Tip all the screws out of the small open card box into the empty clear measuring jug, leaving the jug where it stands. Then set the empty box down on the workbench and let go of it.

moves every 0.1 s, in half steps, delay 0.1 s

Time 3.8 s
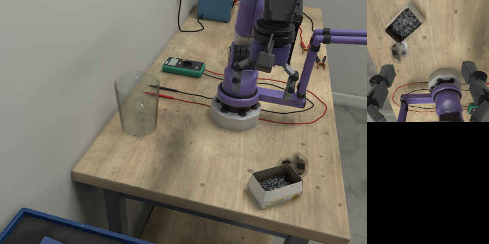C538 R540589384500600500404500528082

hold
R500504498500502500500
R502512498502506500500
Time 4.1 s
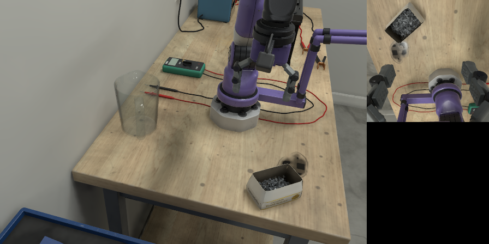C538 R540589384500600500404500528082

R505528495502514500500
R507544491504522500500
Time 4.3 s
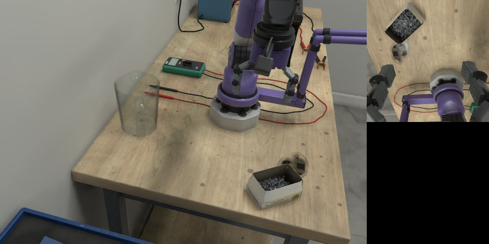C538 R541591384500600501405500531082

R511556491506530497500
R515564490505534495500
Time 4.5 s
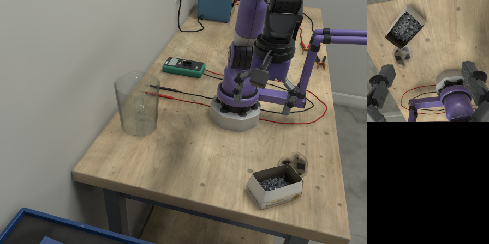C538 R542597383500600503409499540082

R515564492505536495500
R517562494507536493500
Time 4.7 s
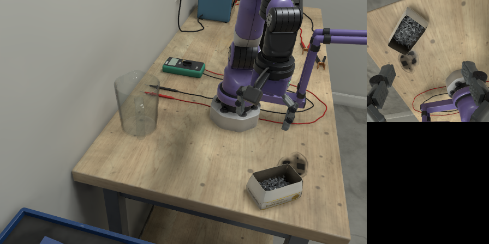C538 R543604382502600505415499553082

R520558498509534489500
R522552497510534487500
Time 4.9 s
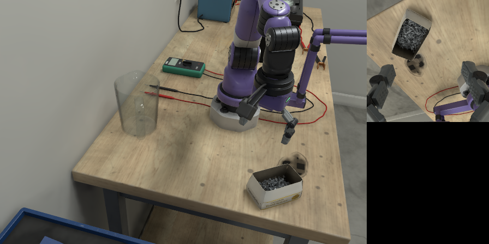C538 R545611381506600507423500564082

R522546497510532485500
R522544499510530483500
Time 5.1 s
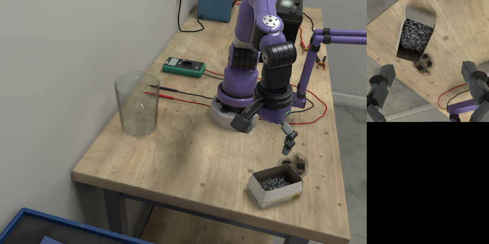C538 R548617381512599511432501573082

R524542499512530480500
R524538497514528478500
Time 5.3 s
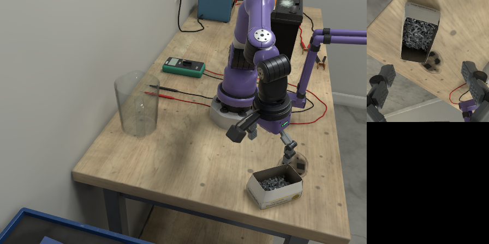C538 R550620381518598512438501579082

R522534497513526476500
R522534497513524474500
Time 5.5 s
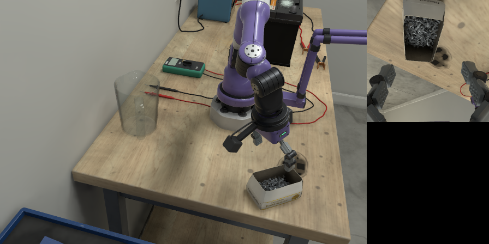C538 R553626381529594516450502586082

R520532498515520474500
R516530498513514476500
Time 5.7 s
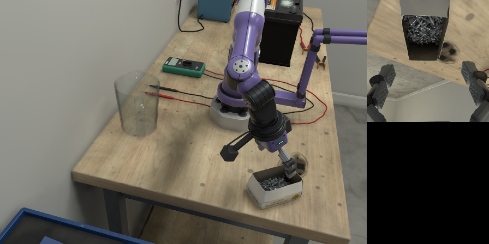C538 R556630381540590517458501591082

R512524501510510481500
R508516499506506485500
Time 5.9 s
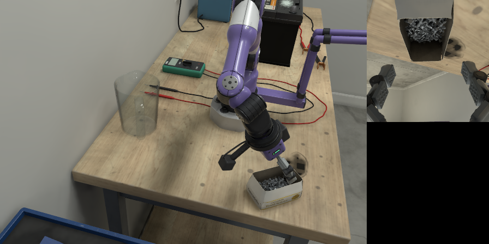C538 R557633380548585520462500592082

R504508500
hold
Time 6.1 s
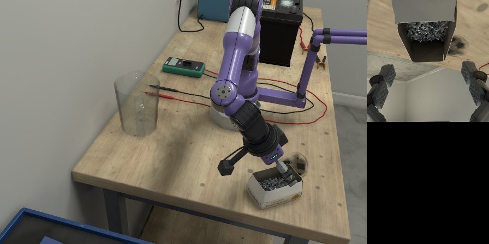C538 R558634380553582521464500593082

R500500500500500500500
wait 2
R500502500502500498500
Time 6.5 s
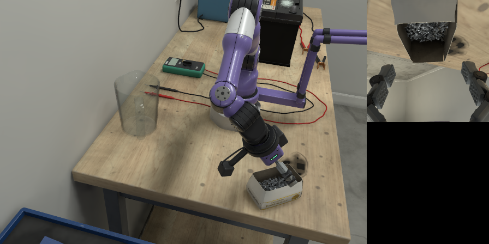C538 R558634380553582521464500593082

R500506500502500496500
R500514500503500490500
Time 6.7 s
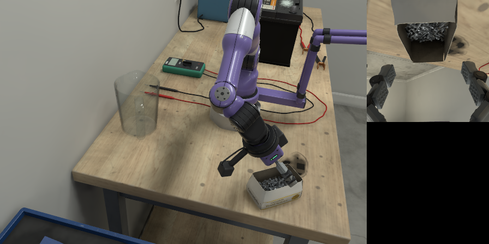C538 R558634380553582521464500593082

R500520500506502483500
R504530502508502479500
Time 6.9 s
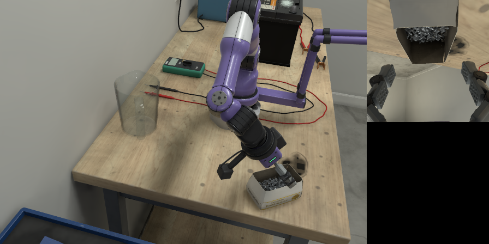C538 R558636380556580522464500593082

R506540501509500475500
R506542503511500475500
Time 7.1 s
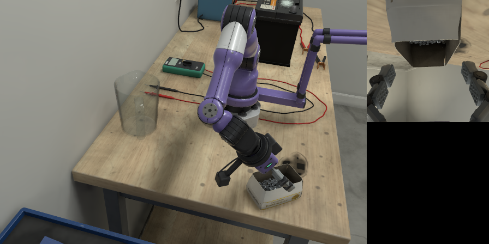C538 R559639381563574524464500593082

R506538503509500477500
R506528503506500483500
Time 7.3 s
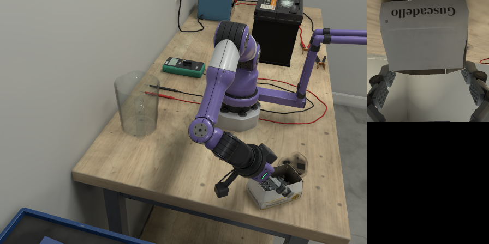C538 R559643381568569526464500593082

R504518502503500490500
R502508500501500494500
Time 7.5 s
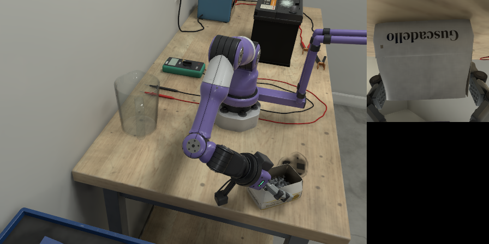C538 R560647381574561529464500593082

hold
hold
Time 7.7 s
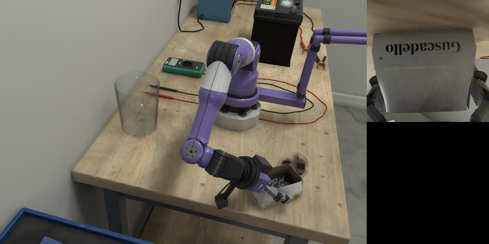C538 R560648381576559529464500593082

R500500500500500500477
hold
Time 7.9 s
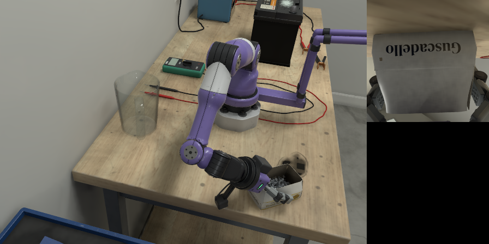C538 R560648381576558529464500593082

hold
hold
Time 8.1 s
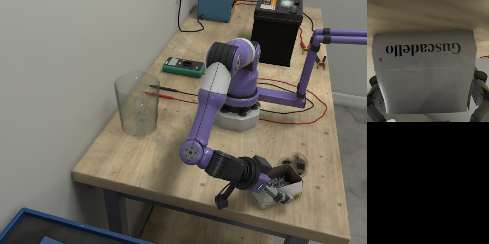C538 R560648381576558529464500593081

hold
hold
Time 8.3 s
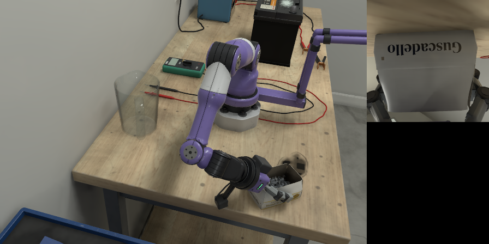C538 R560648381576558529464500593072

hold
hold
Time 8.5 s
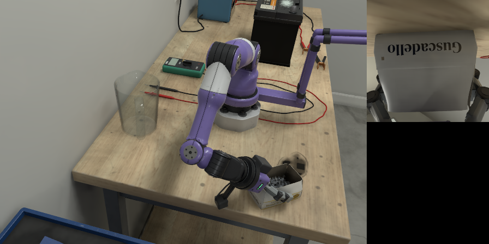C538 R560648381576558529464500593072

R502496502498498504500
R502488502497496506500
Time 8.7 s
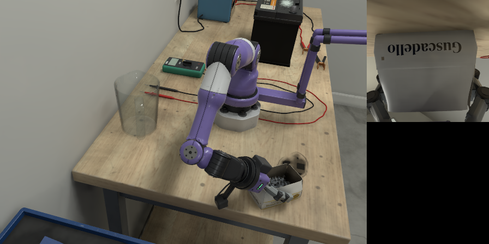C538 R560648381576558529464500593072

R501474506493490511500
R495462513492484515500
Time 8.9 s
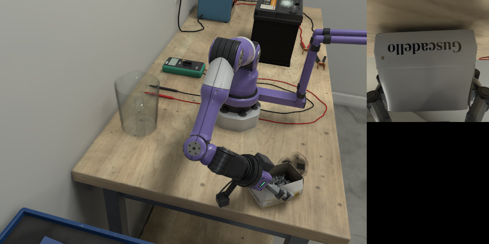C538 R561646382573562530462500592072

R480452531492478517500
R462452549492472515500
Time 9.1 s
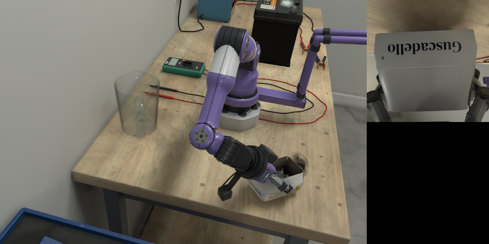C538 R560643383568566531457501590072

R445460561493470513500
R433466564493468511500
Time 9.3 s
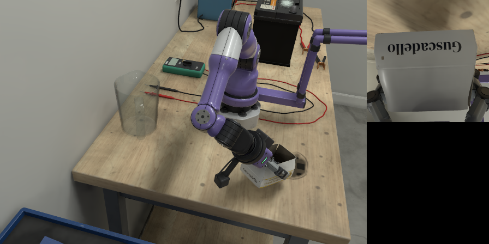C538 R555637390558572537446501584072

R425468561495466509500
R420468558495466509500
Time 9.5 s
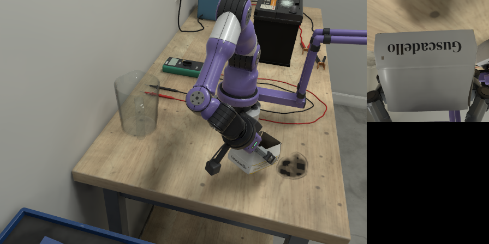C538 R547633396551576541436501577072

R418466552495468507500
R417460548497470504500
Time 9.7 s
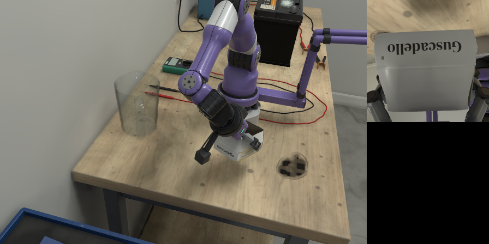C538 R540631401545577545429501570072

R415458544497472504500
R414456540495474507500
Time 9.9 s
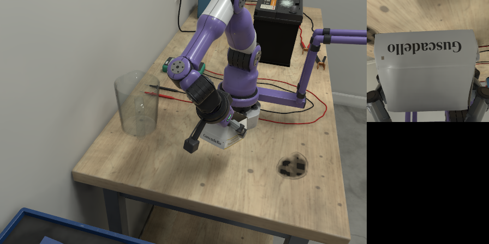C538 R529625408537579548420501560072

R416452536495474505500
R417446534495476505500
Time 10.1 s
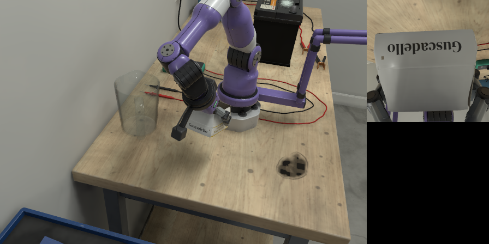C538 R519621412530582549414500552072

R419442530493478507500
R417440526491480507500
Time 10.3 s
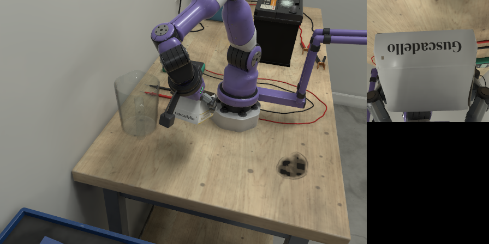C538 R510615415525583550410500544072

R418440522489482507500
R418442518487484508500
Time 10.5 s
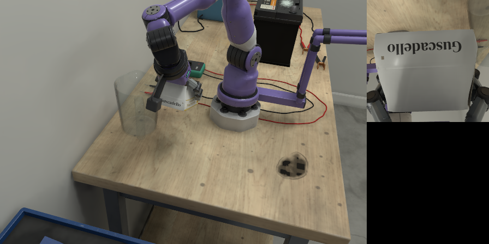C538 R501608418520586548407500538072

R415446516483486506500
R417452516479490507500
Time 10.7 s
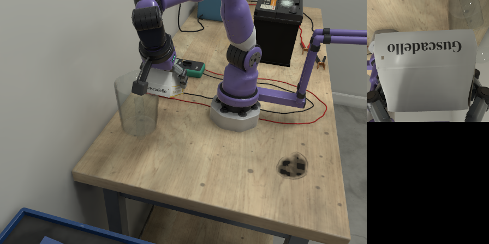C538 R495604419516588545406500534072

R419460514475492509500
R425468513473494511500
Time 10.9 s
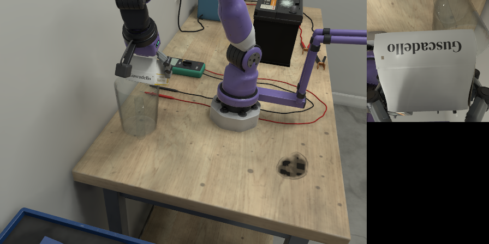C538 R483598422512593536404501529072

R441478509473496509500
R456486505475496507500
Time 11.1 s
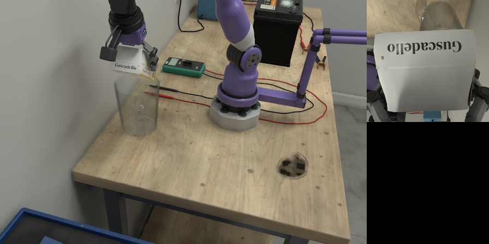C538 R477595423509595529404501528072

R470492504483498506500
R482494504489500505500
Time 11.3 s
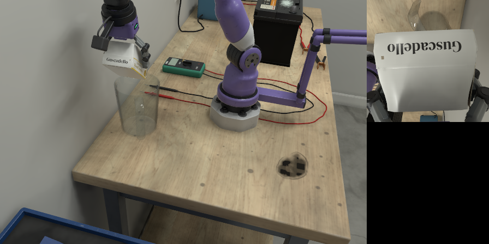C538 R472594423507598518403502526072

R490496501495500505500
hold
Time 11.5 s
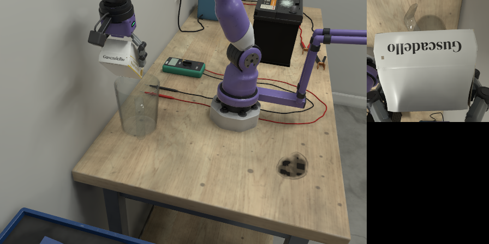C538 R470594424505599514403501526072

R500498500
hold
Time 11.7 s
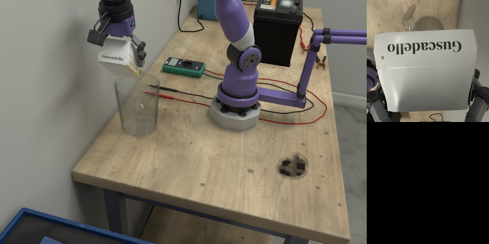C538 R470594424504599514403500526072

hold
hold
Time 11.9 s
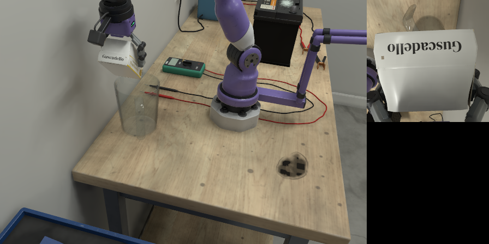C538 R470594424504599514403500526072

R500500500496500500500
R500500500490500501500
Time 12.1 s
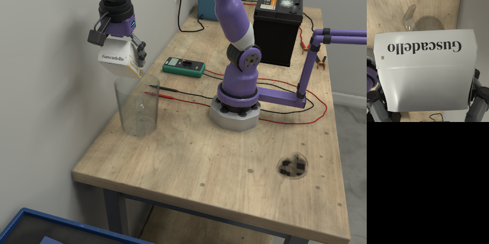C538 R470594424504599514403500526072

R498504502482502504500
R499510506475504507500
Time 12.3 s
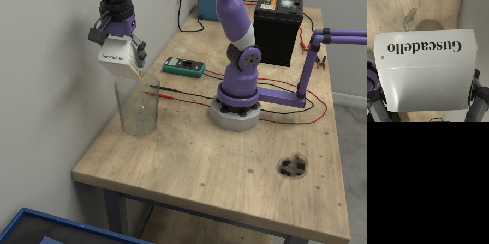C538 R470594424504599511403501526072

R499522506471508510500
R495532509471514512500
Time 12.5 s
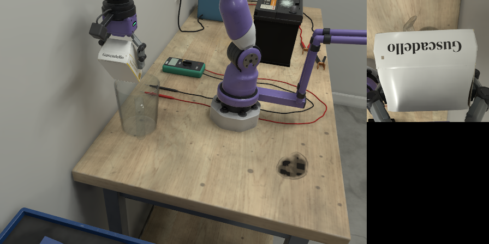C538 R470596424500600498404501528072

R493530511479522511500
R491522511485530512500
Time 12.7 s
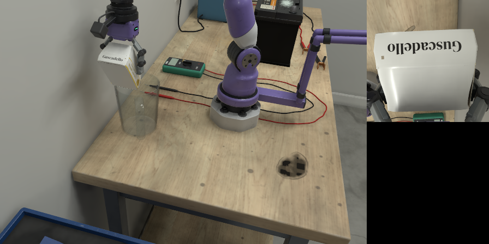C538 R469600425496599488406500534072

R489510509489532511500
R489502509491534511500
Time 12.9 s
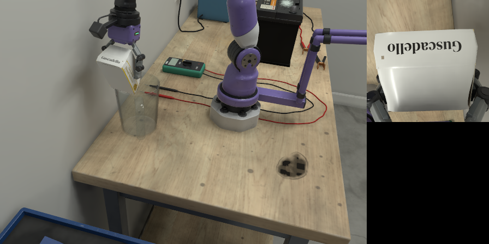C538 R468602426491598485410499543072

R491498511493534511500
R491496511491534511500
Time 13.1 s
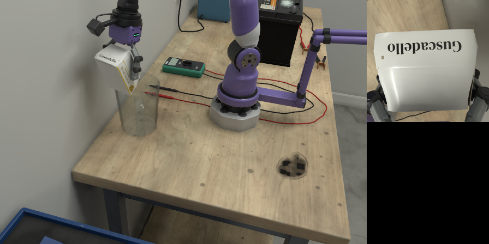C538 R466603428483597483418496557072

R493496511491534511500
R493498513491532511500
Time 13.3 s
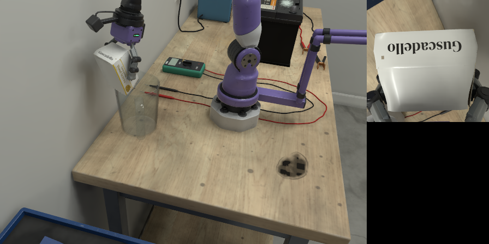C538 R465603429477596482426495568072

R493500513491530511500
R494498515490530513500
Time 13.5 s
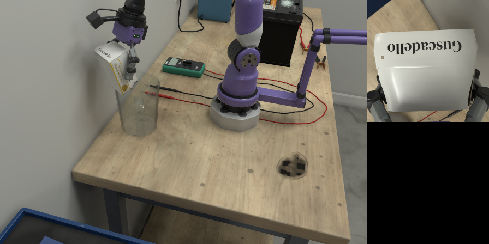C538 R465603430470594482435494576072

R496498515490530513500
R498498516491530513500
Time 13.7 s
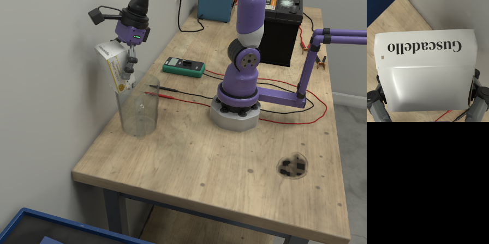C538 R464603432465592482443494582072

R500498516491528513500
R500496516490526513500
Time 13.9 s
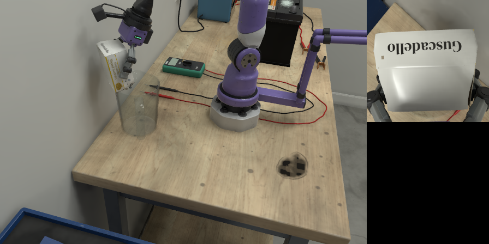C538 R464604434457589484456494590072

R500496516489526511500
R500496516491526511500
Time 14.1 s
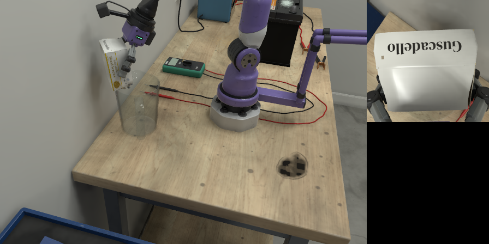C538 R464604436451586485465497594072

R502496516491526513500
R506496513494526515500
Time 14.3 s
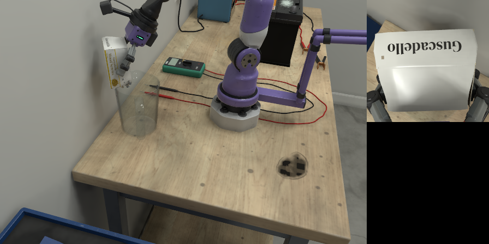C538 R464603437446583488475498597072

R507498511496524515500
R507498509496524515500
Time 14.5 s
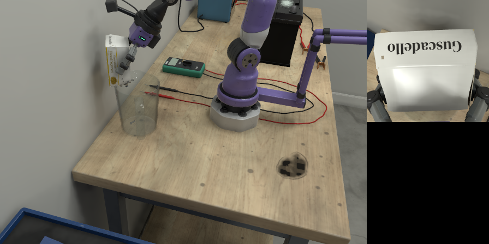C538 R464603439440579492485499599072

R507496509498524514500
R509494507500522514500
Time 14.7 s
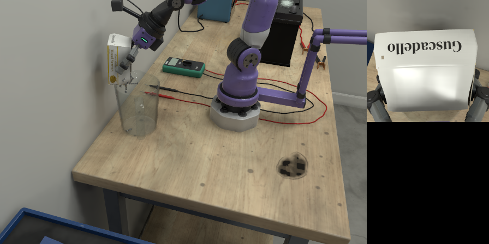C538 R465603440435576496495500600072

R509494505500520516500
R511496505500520518500
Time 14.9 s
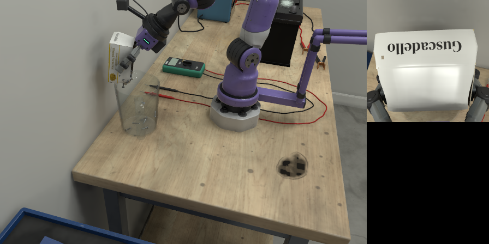C538 R466603441430572502503500600072

R511496505502520518500
R510496503504520518500
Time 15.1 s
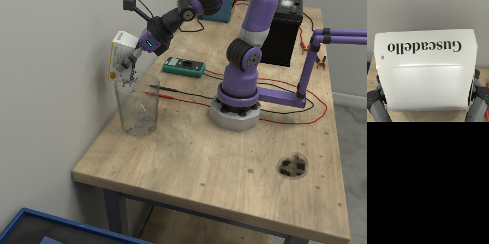C538 R467603441427568507509500600072

R512496501504518520500
R512496501504516520500
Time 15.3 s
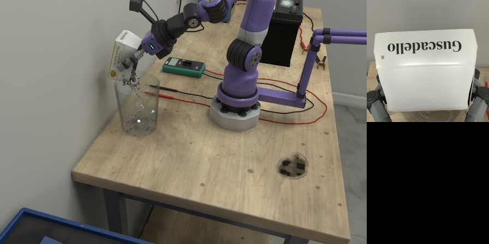C538 R468602442422560515519500598072

R512498501504516520500
R510498501507518521500
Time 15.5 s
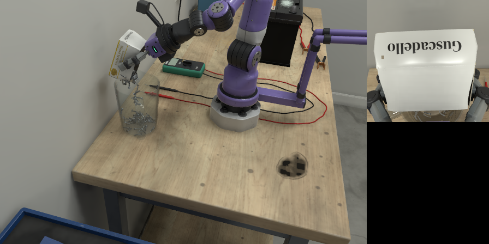C538 R470602442418554521525500597072

R510498501509516521500
R510498499509516521500
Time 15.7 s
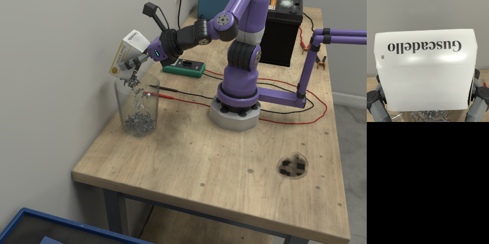C538 R471602442416546528532500595072

R510498499509514521500
R510498497508512519500
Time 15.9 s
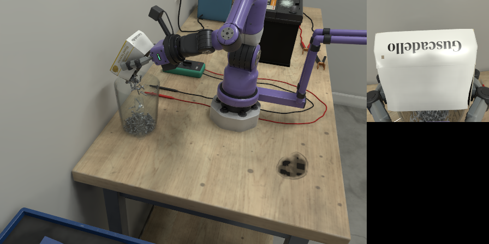C538 R472602442414540533536500593072

R506498497506510513500
R504498498503506510500
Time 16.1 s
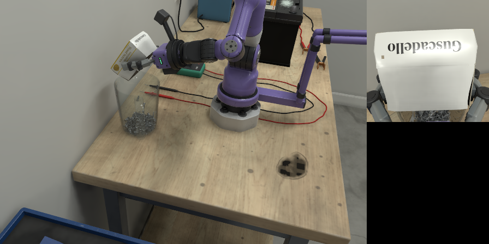C538 R473601441413532538540500592072

hold
R502500500502500502500
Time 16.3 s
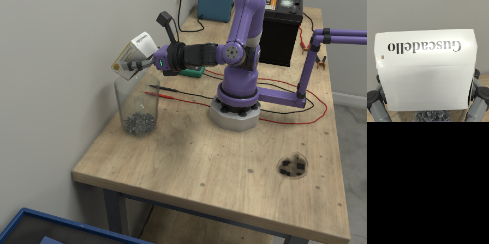C538 R473601441413528541542501591072

hold
R500498500
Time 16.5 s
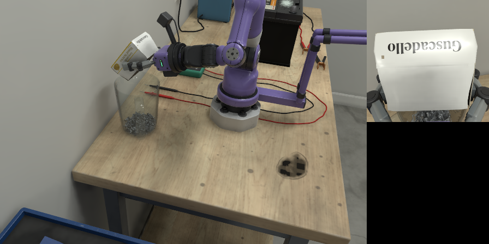C538 R473601441413528541542500591072

hold
hold
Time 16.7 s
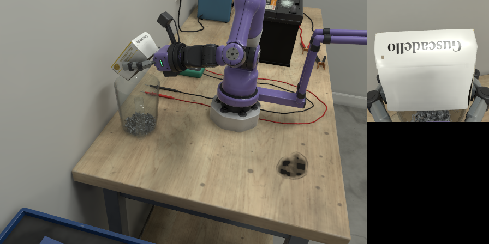C538 R473601441413528541542500591072

hold
R498498500500502496500
R496496502499502492500
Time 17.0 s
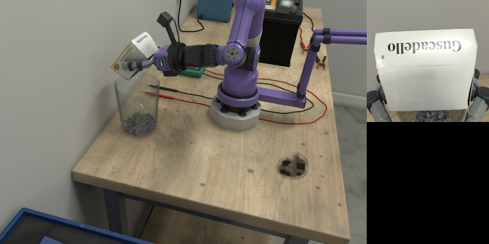C538 R473601441413528541543500590072

R494490503496502486500
R492482499496500480500
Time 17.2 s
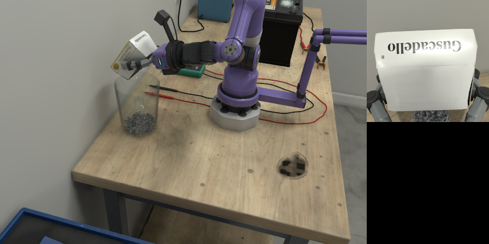C538 R473601441415532542543499590072

R495478495493498473500
R501476488490496469500
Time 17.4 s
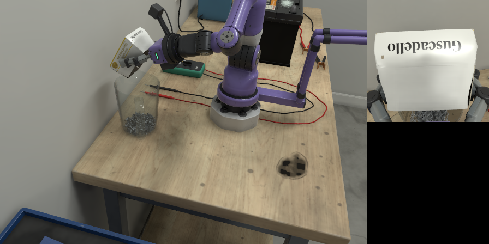C538 R472599441417538541544497590072

R506476481490494467500
R512478478490494467500
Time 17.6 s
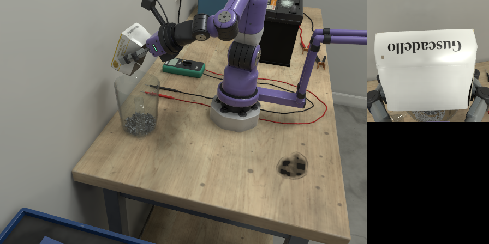C538 R472596439424553537541495591072

R517482476490492467500
R521486475490490467500
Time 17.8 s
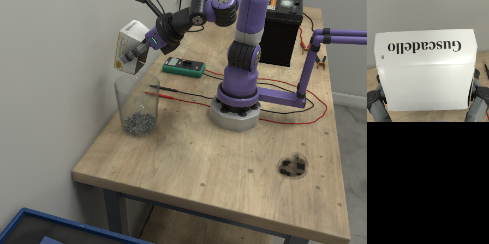C538 R474594437431564533538493592072

R523488475492488467500
R525490475492488467500
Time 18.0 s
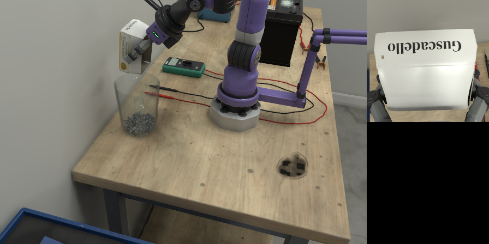C538 R476592434438574528533492594072

R527494473492488465500
R527498473494488466500
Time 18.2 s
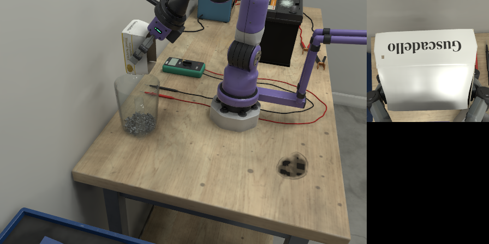C538 R479591431448582523527491596072

R527502473494488466500
R529506472494488466500
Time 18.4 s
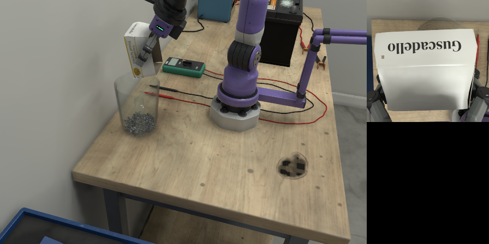C538 R483591428458589518521490597072

R529510472496486466500
R529512472498486466500
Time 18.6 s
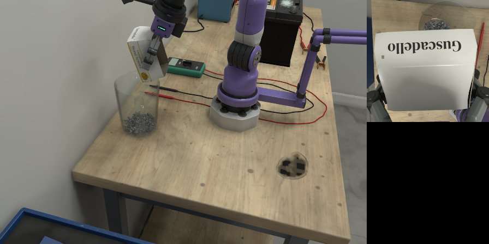C538 R486592425469594514515490598072

R527516473498486464500
R527520473498486464500
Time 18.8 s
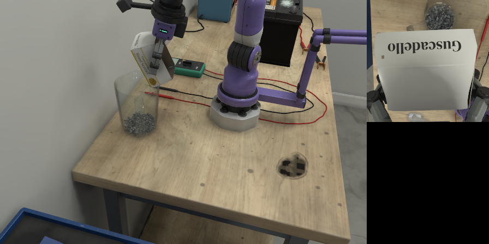C538 R488593423478597513510489599072

R527524475500486466500
R525528477500484468500
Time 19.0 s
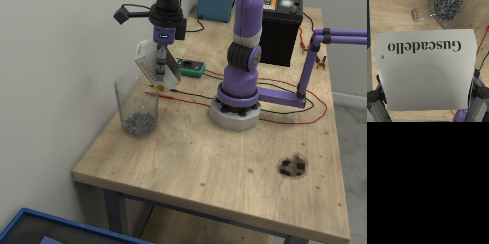C538 R492596419494599511501489599072

R523532477500484466500
R524534479502486466500
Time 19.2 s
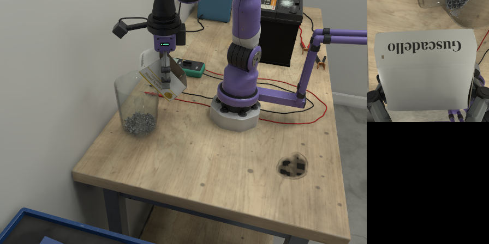C538 R495599416506599511493489599072

R524536481502484468500
R524538483504484467500
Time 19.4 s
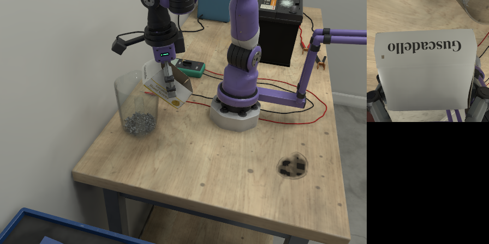C538 R497602414516598512488490599072

R526544483504484467500
R527548487504484467500
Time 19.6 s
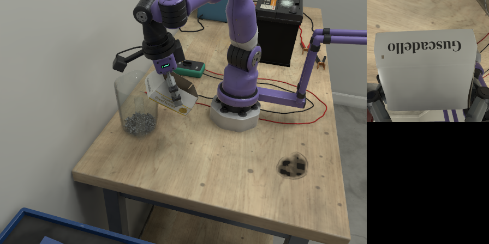C538 R500608412530594516478490597072

R527552489506484467500
R529554490508482467500
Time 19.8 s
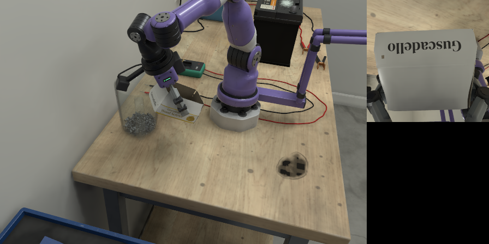C538 R503613411540589520471492595072

R531558492508482469500
R532562496507482471500
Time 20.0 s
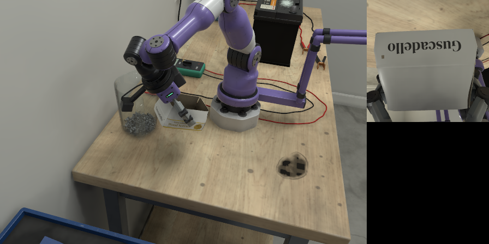C538 R506618410548584524465493593072

R532566500509480471500
R534566502509478473500
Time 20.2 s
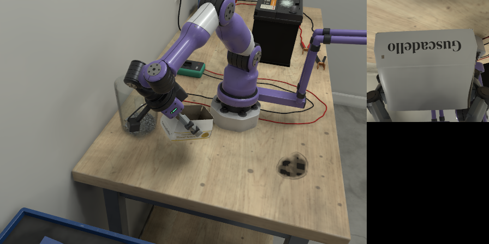C538 R510627409557576532456495590072

R533566504509478475500
R529564507508480479500
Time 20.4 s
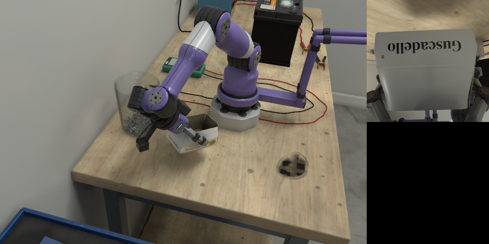C538 R513633409561570539450496586072

R523554507504480485500
R515544506503480490500
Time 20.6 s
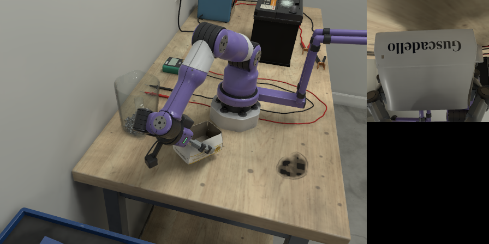C538 R517642411563561547441498581072

R507530505502484496500
R500516502500488500500
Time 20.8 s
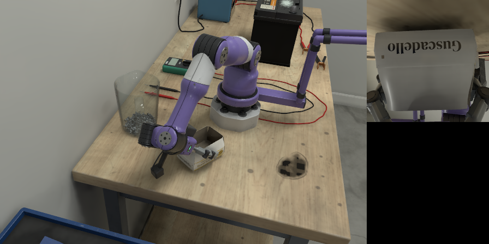C538 R519647411561559553435500576072

R500506498
R500502500
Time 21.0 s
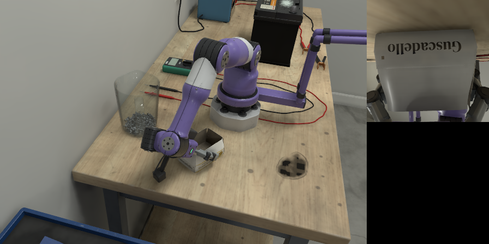C538 R519648411560559555433500574072

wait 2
R500498500
hold
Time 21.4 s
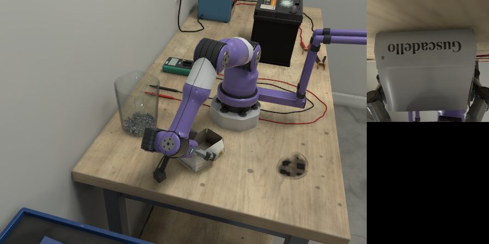C538 R519648411559559555432500573072

R500500500500500500500
hold
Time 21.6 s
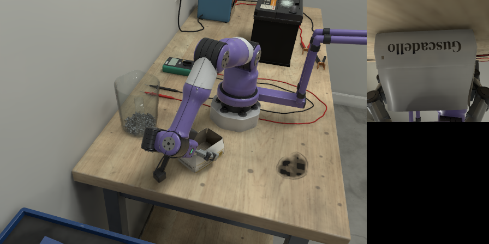C538 R519648411559559555432500573072

R500498500500500502500
hold
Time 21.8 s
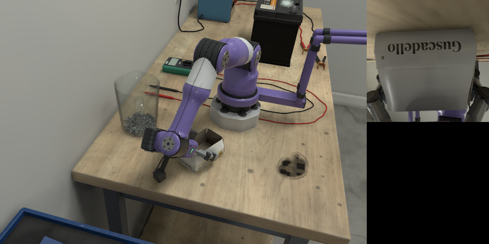C538 R519648411559559555432500573072

hold
hold
R500500500500500498510
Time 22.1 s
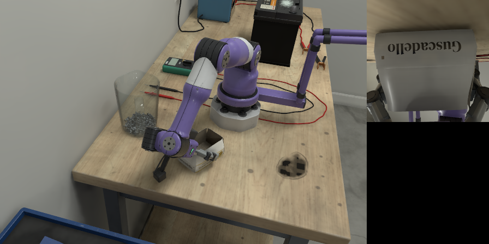C538 R519648411559559555432499573072

hold
hold
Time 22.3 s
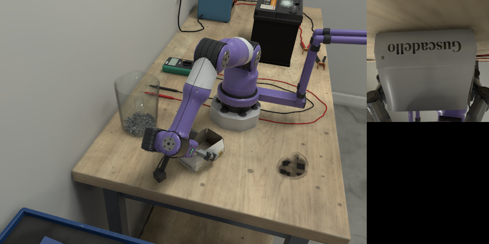C538 R519648411559559555432500573072

hold
hold
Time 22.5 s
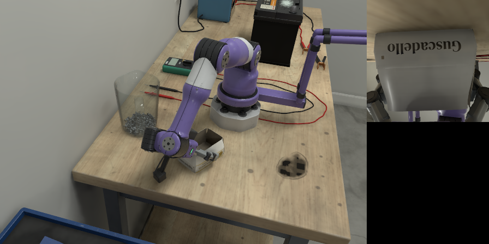C538 R519648411559559555432500573073

hold
hold
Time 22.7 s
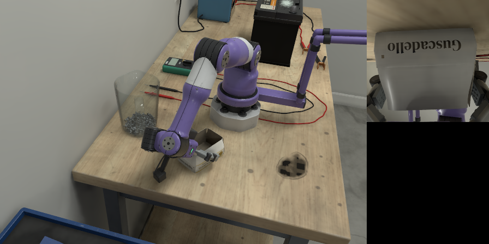C538 R519648411559559555432500573082

R498494498498500502500
R496482497497500504500
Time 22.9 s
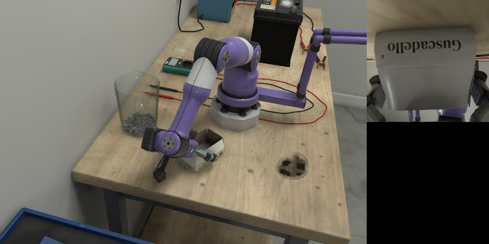C538 R519648411559559555432500573082

R491464493493500507500
R489448491487500512500
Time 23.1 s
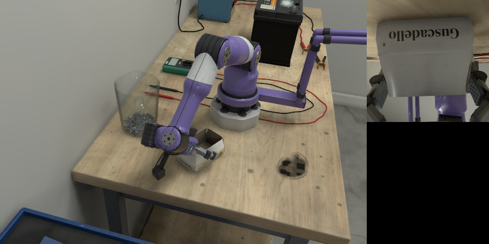C538 R518645411558562554432500573082

R486434488484500518500
R486428486482500520500
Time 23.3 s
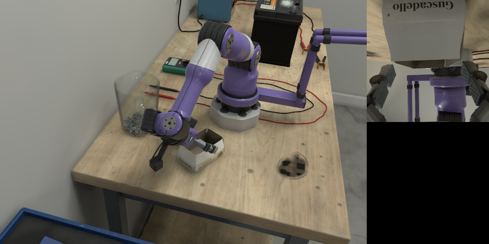C538 R517640410556566551432500574082

R489436489482500518500
R489452491486500516500
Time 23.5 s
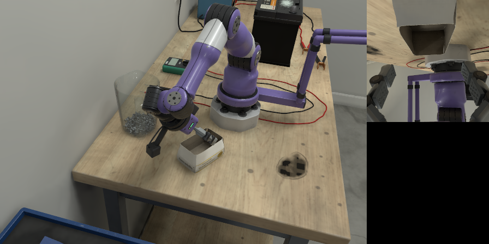C538 R515630408549575544432500574082

R493470495491500511500
R498482496495500507500
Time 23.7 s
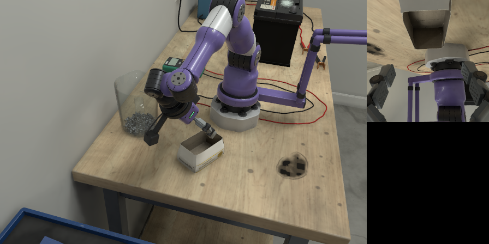C538 R514626407544580540432500574082

hold
R500498500
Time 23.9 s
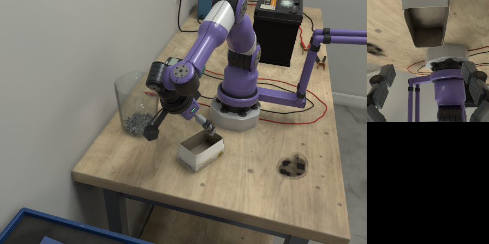C538 R514624407543582539432500574082

hold
hold
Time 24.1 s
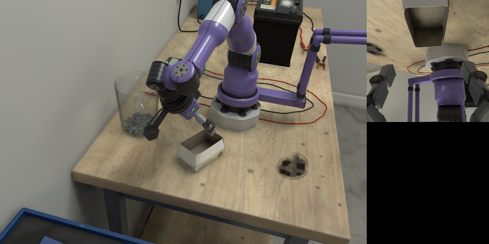C538 R514624407543582539432500574082

hold
hold
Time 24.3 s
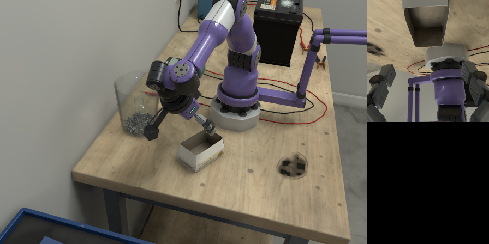C538 R514624407543582539432500574082

hold
hold
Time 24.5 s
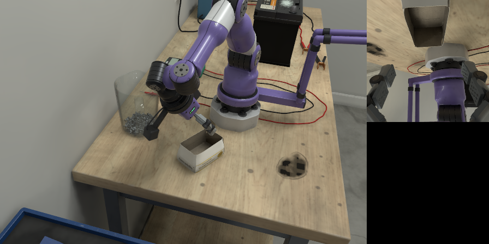C538 R514624407543582539432500574082

hold
hold
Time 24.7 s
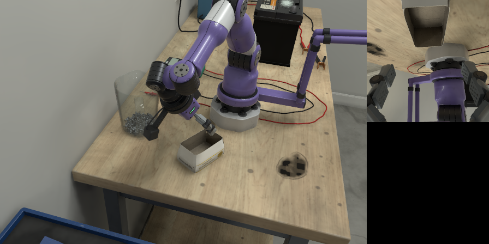C538 R514624407543582539432500574082

hold
hold
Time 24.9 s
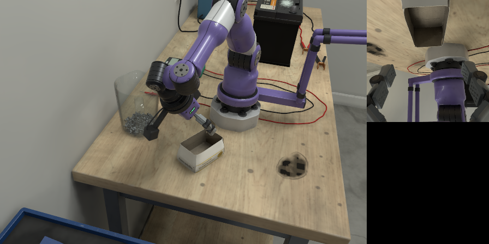C538 R514624407543582539432500574082

done
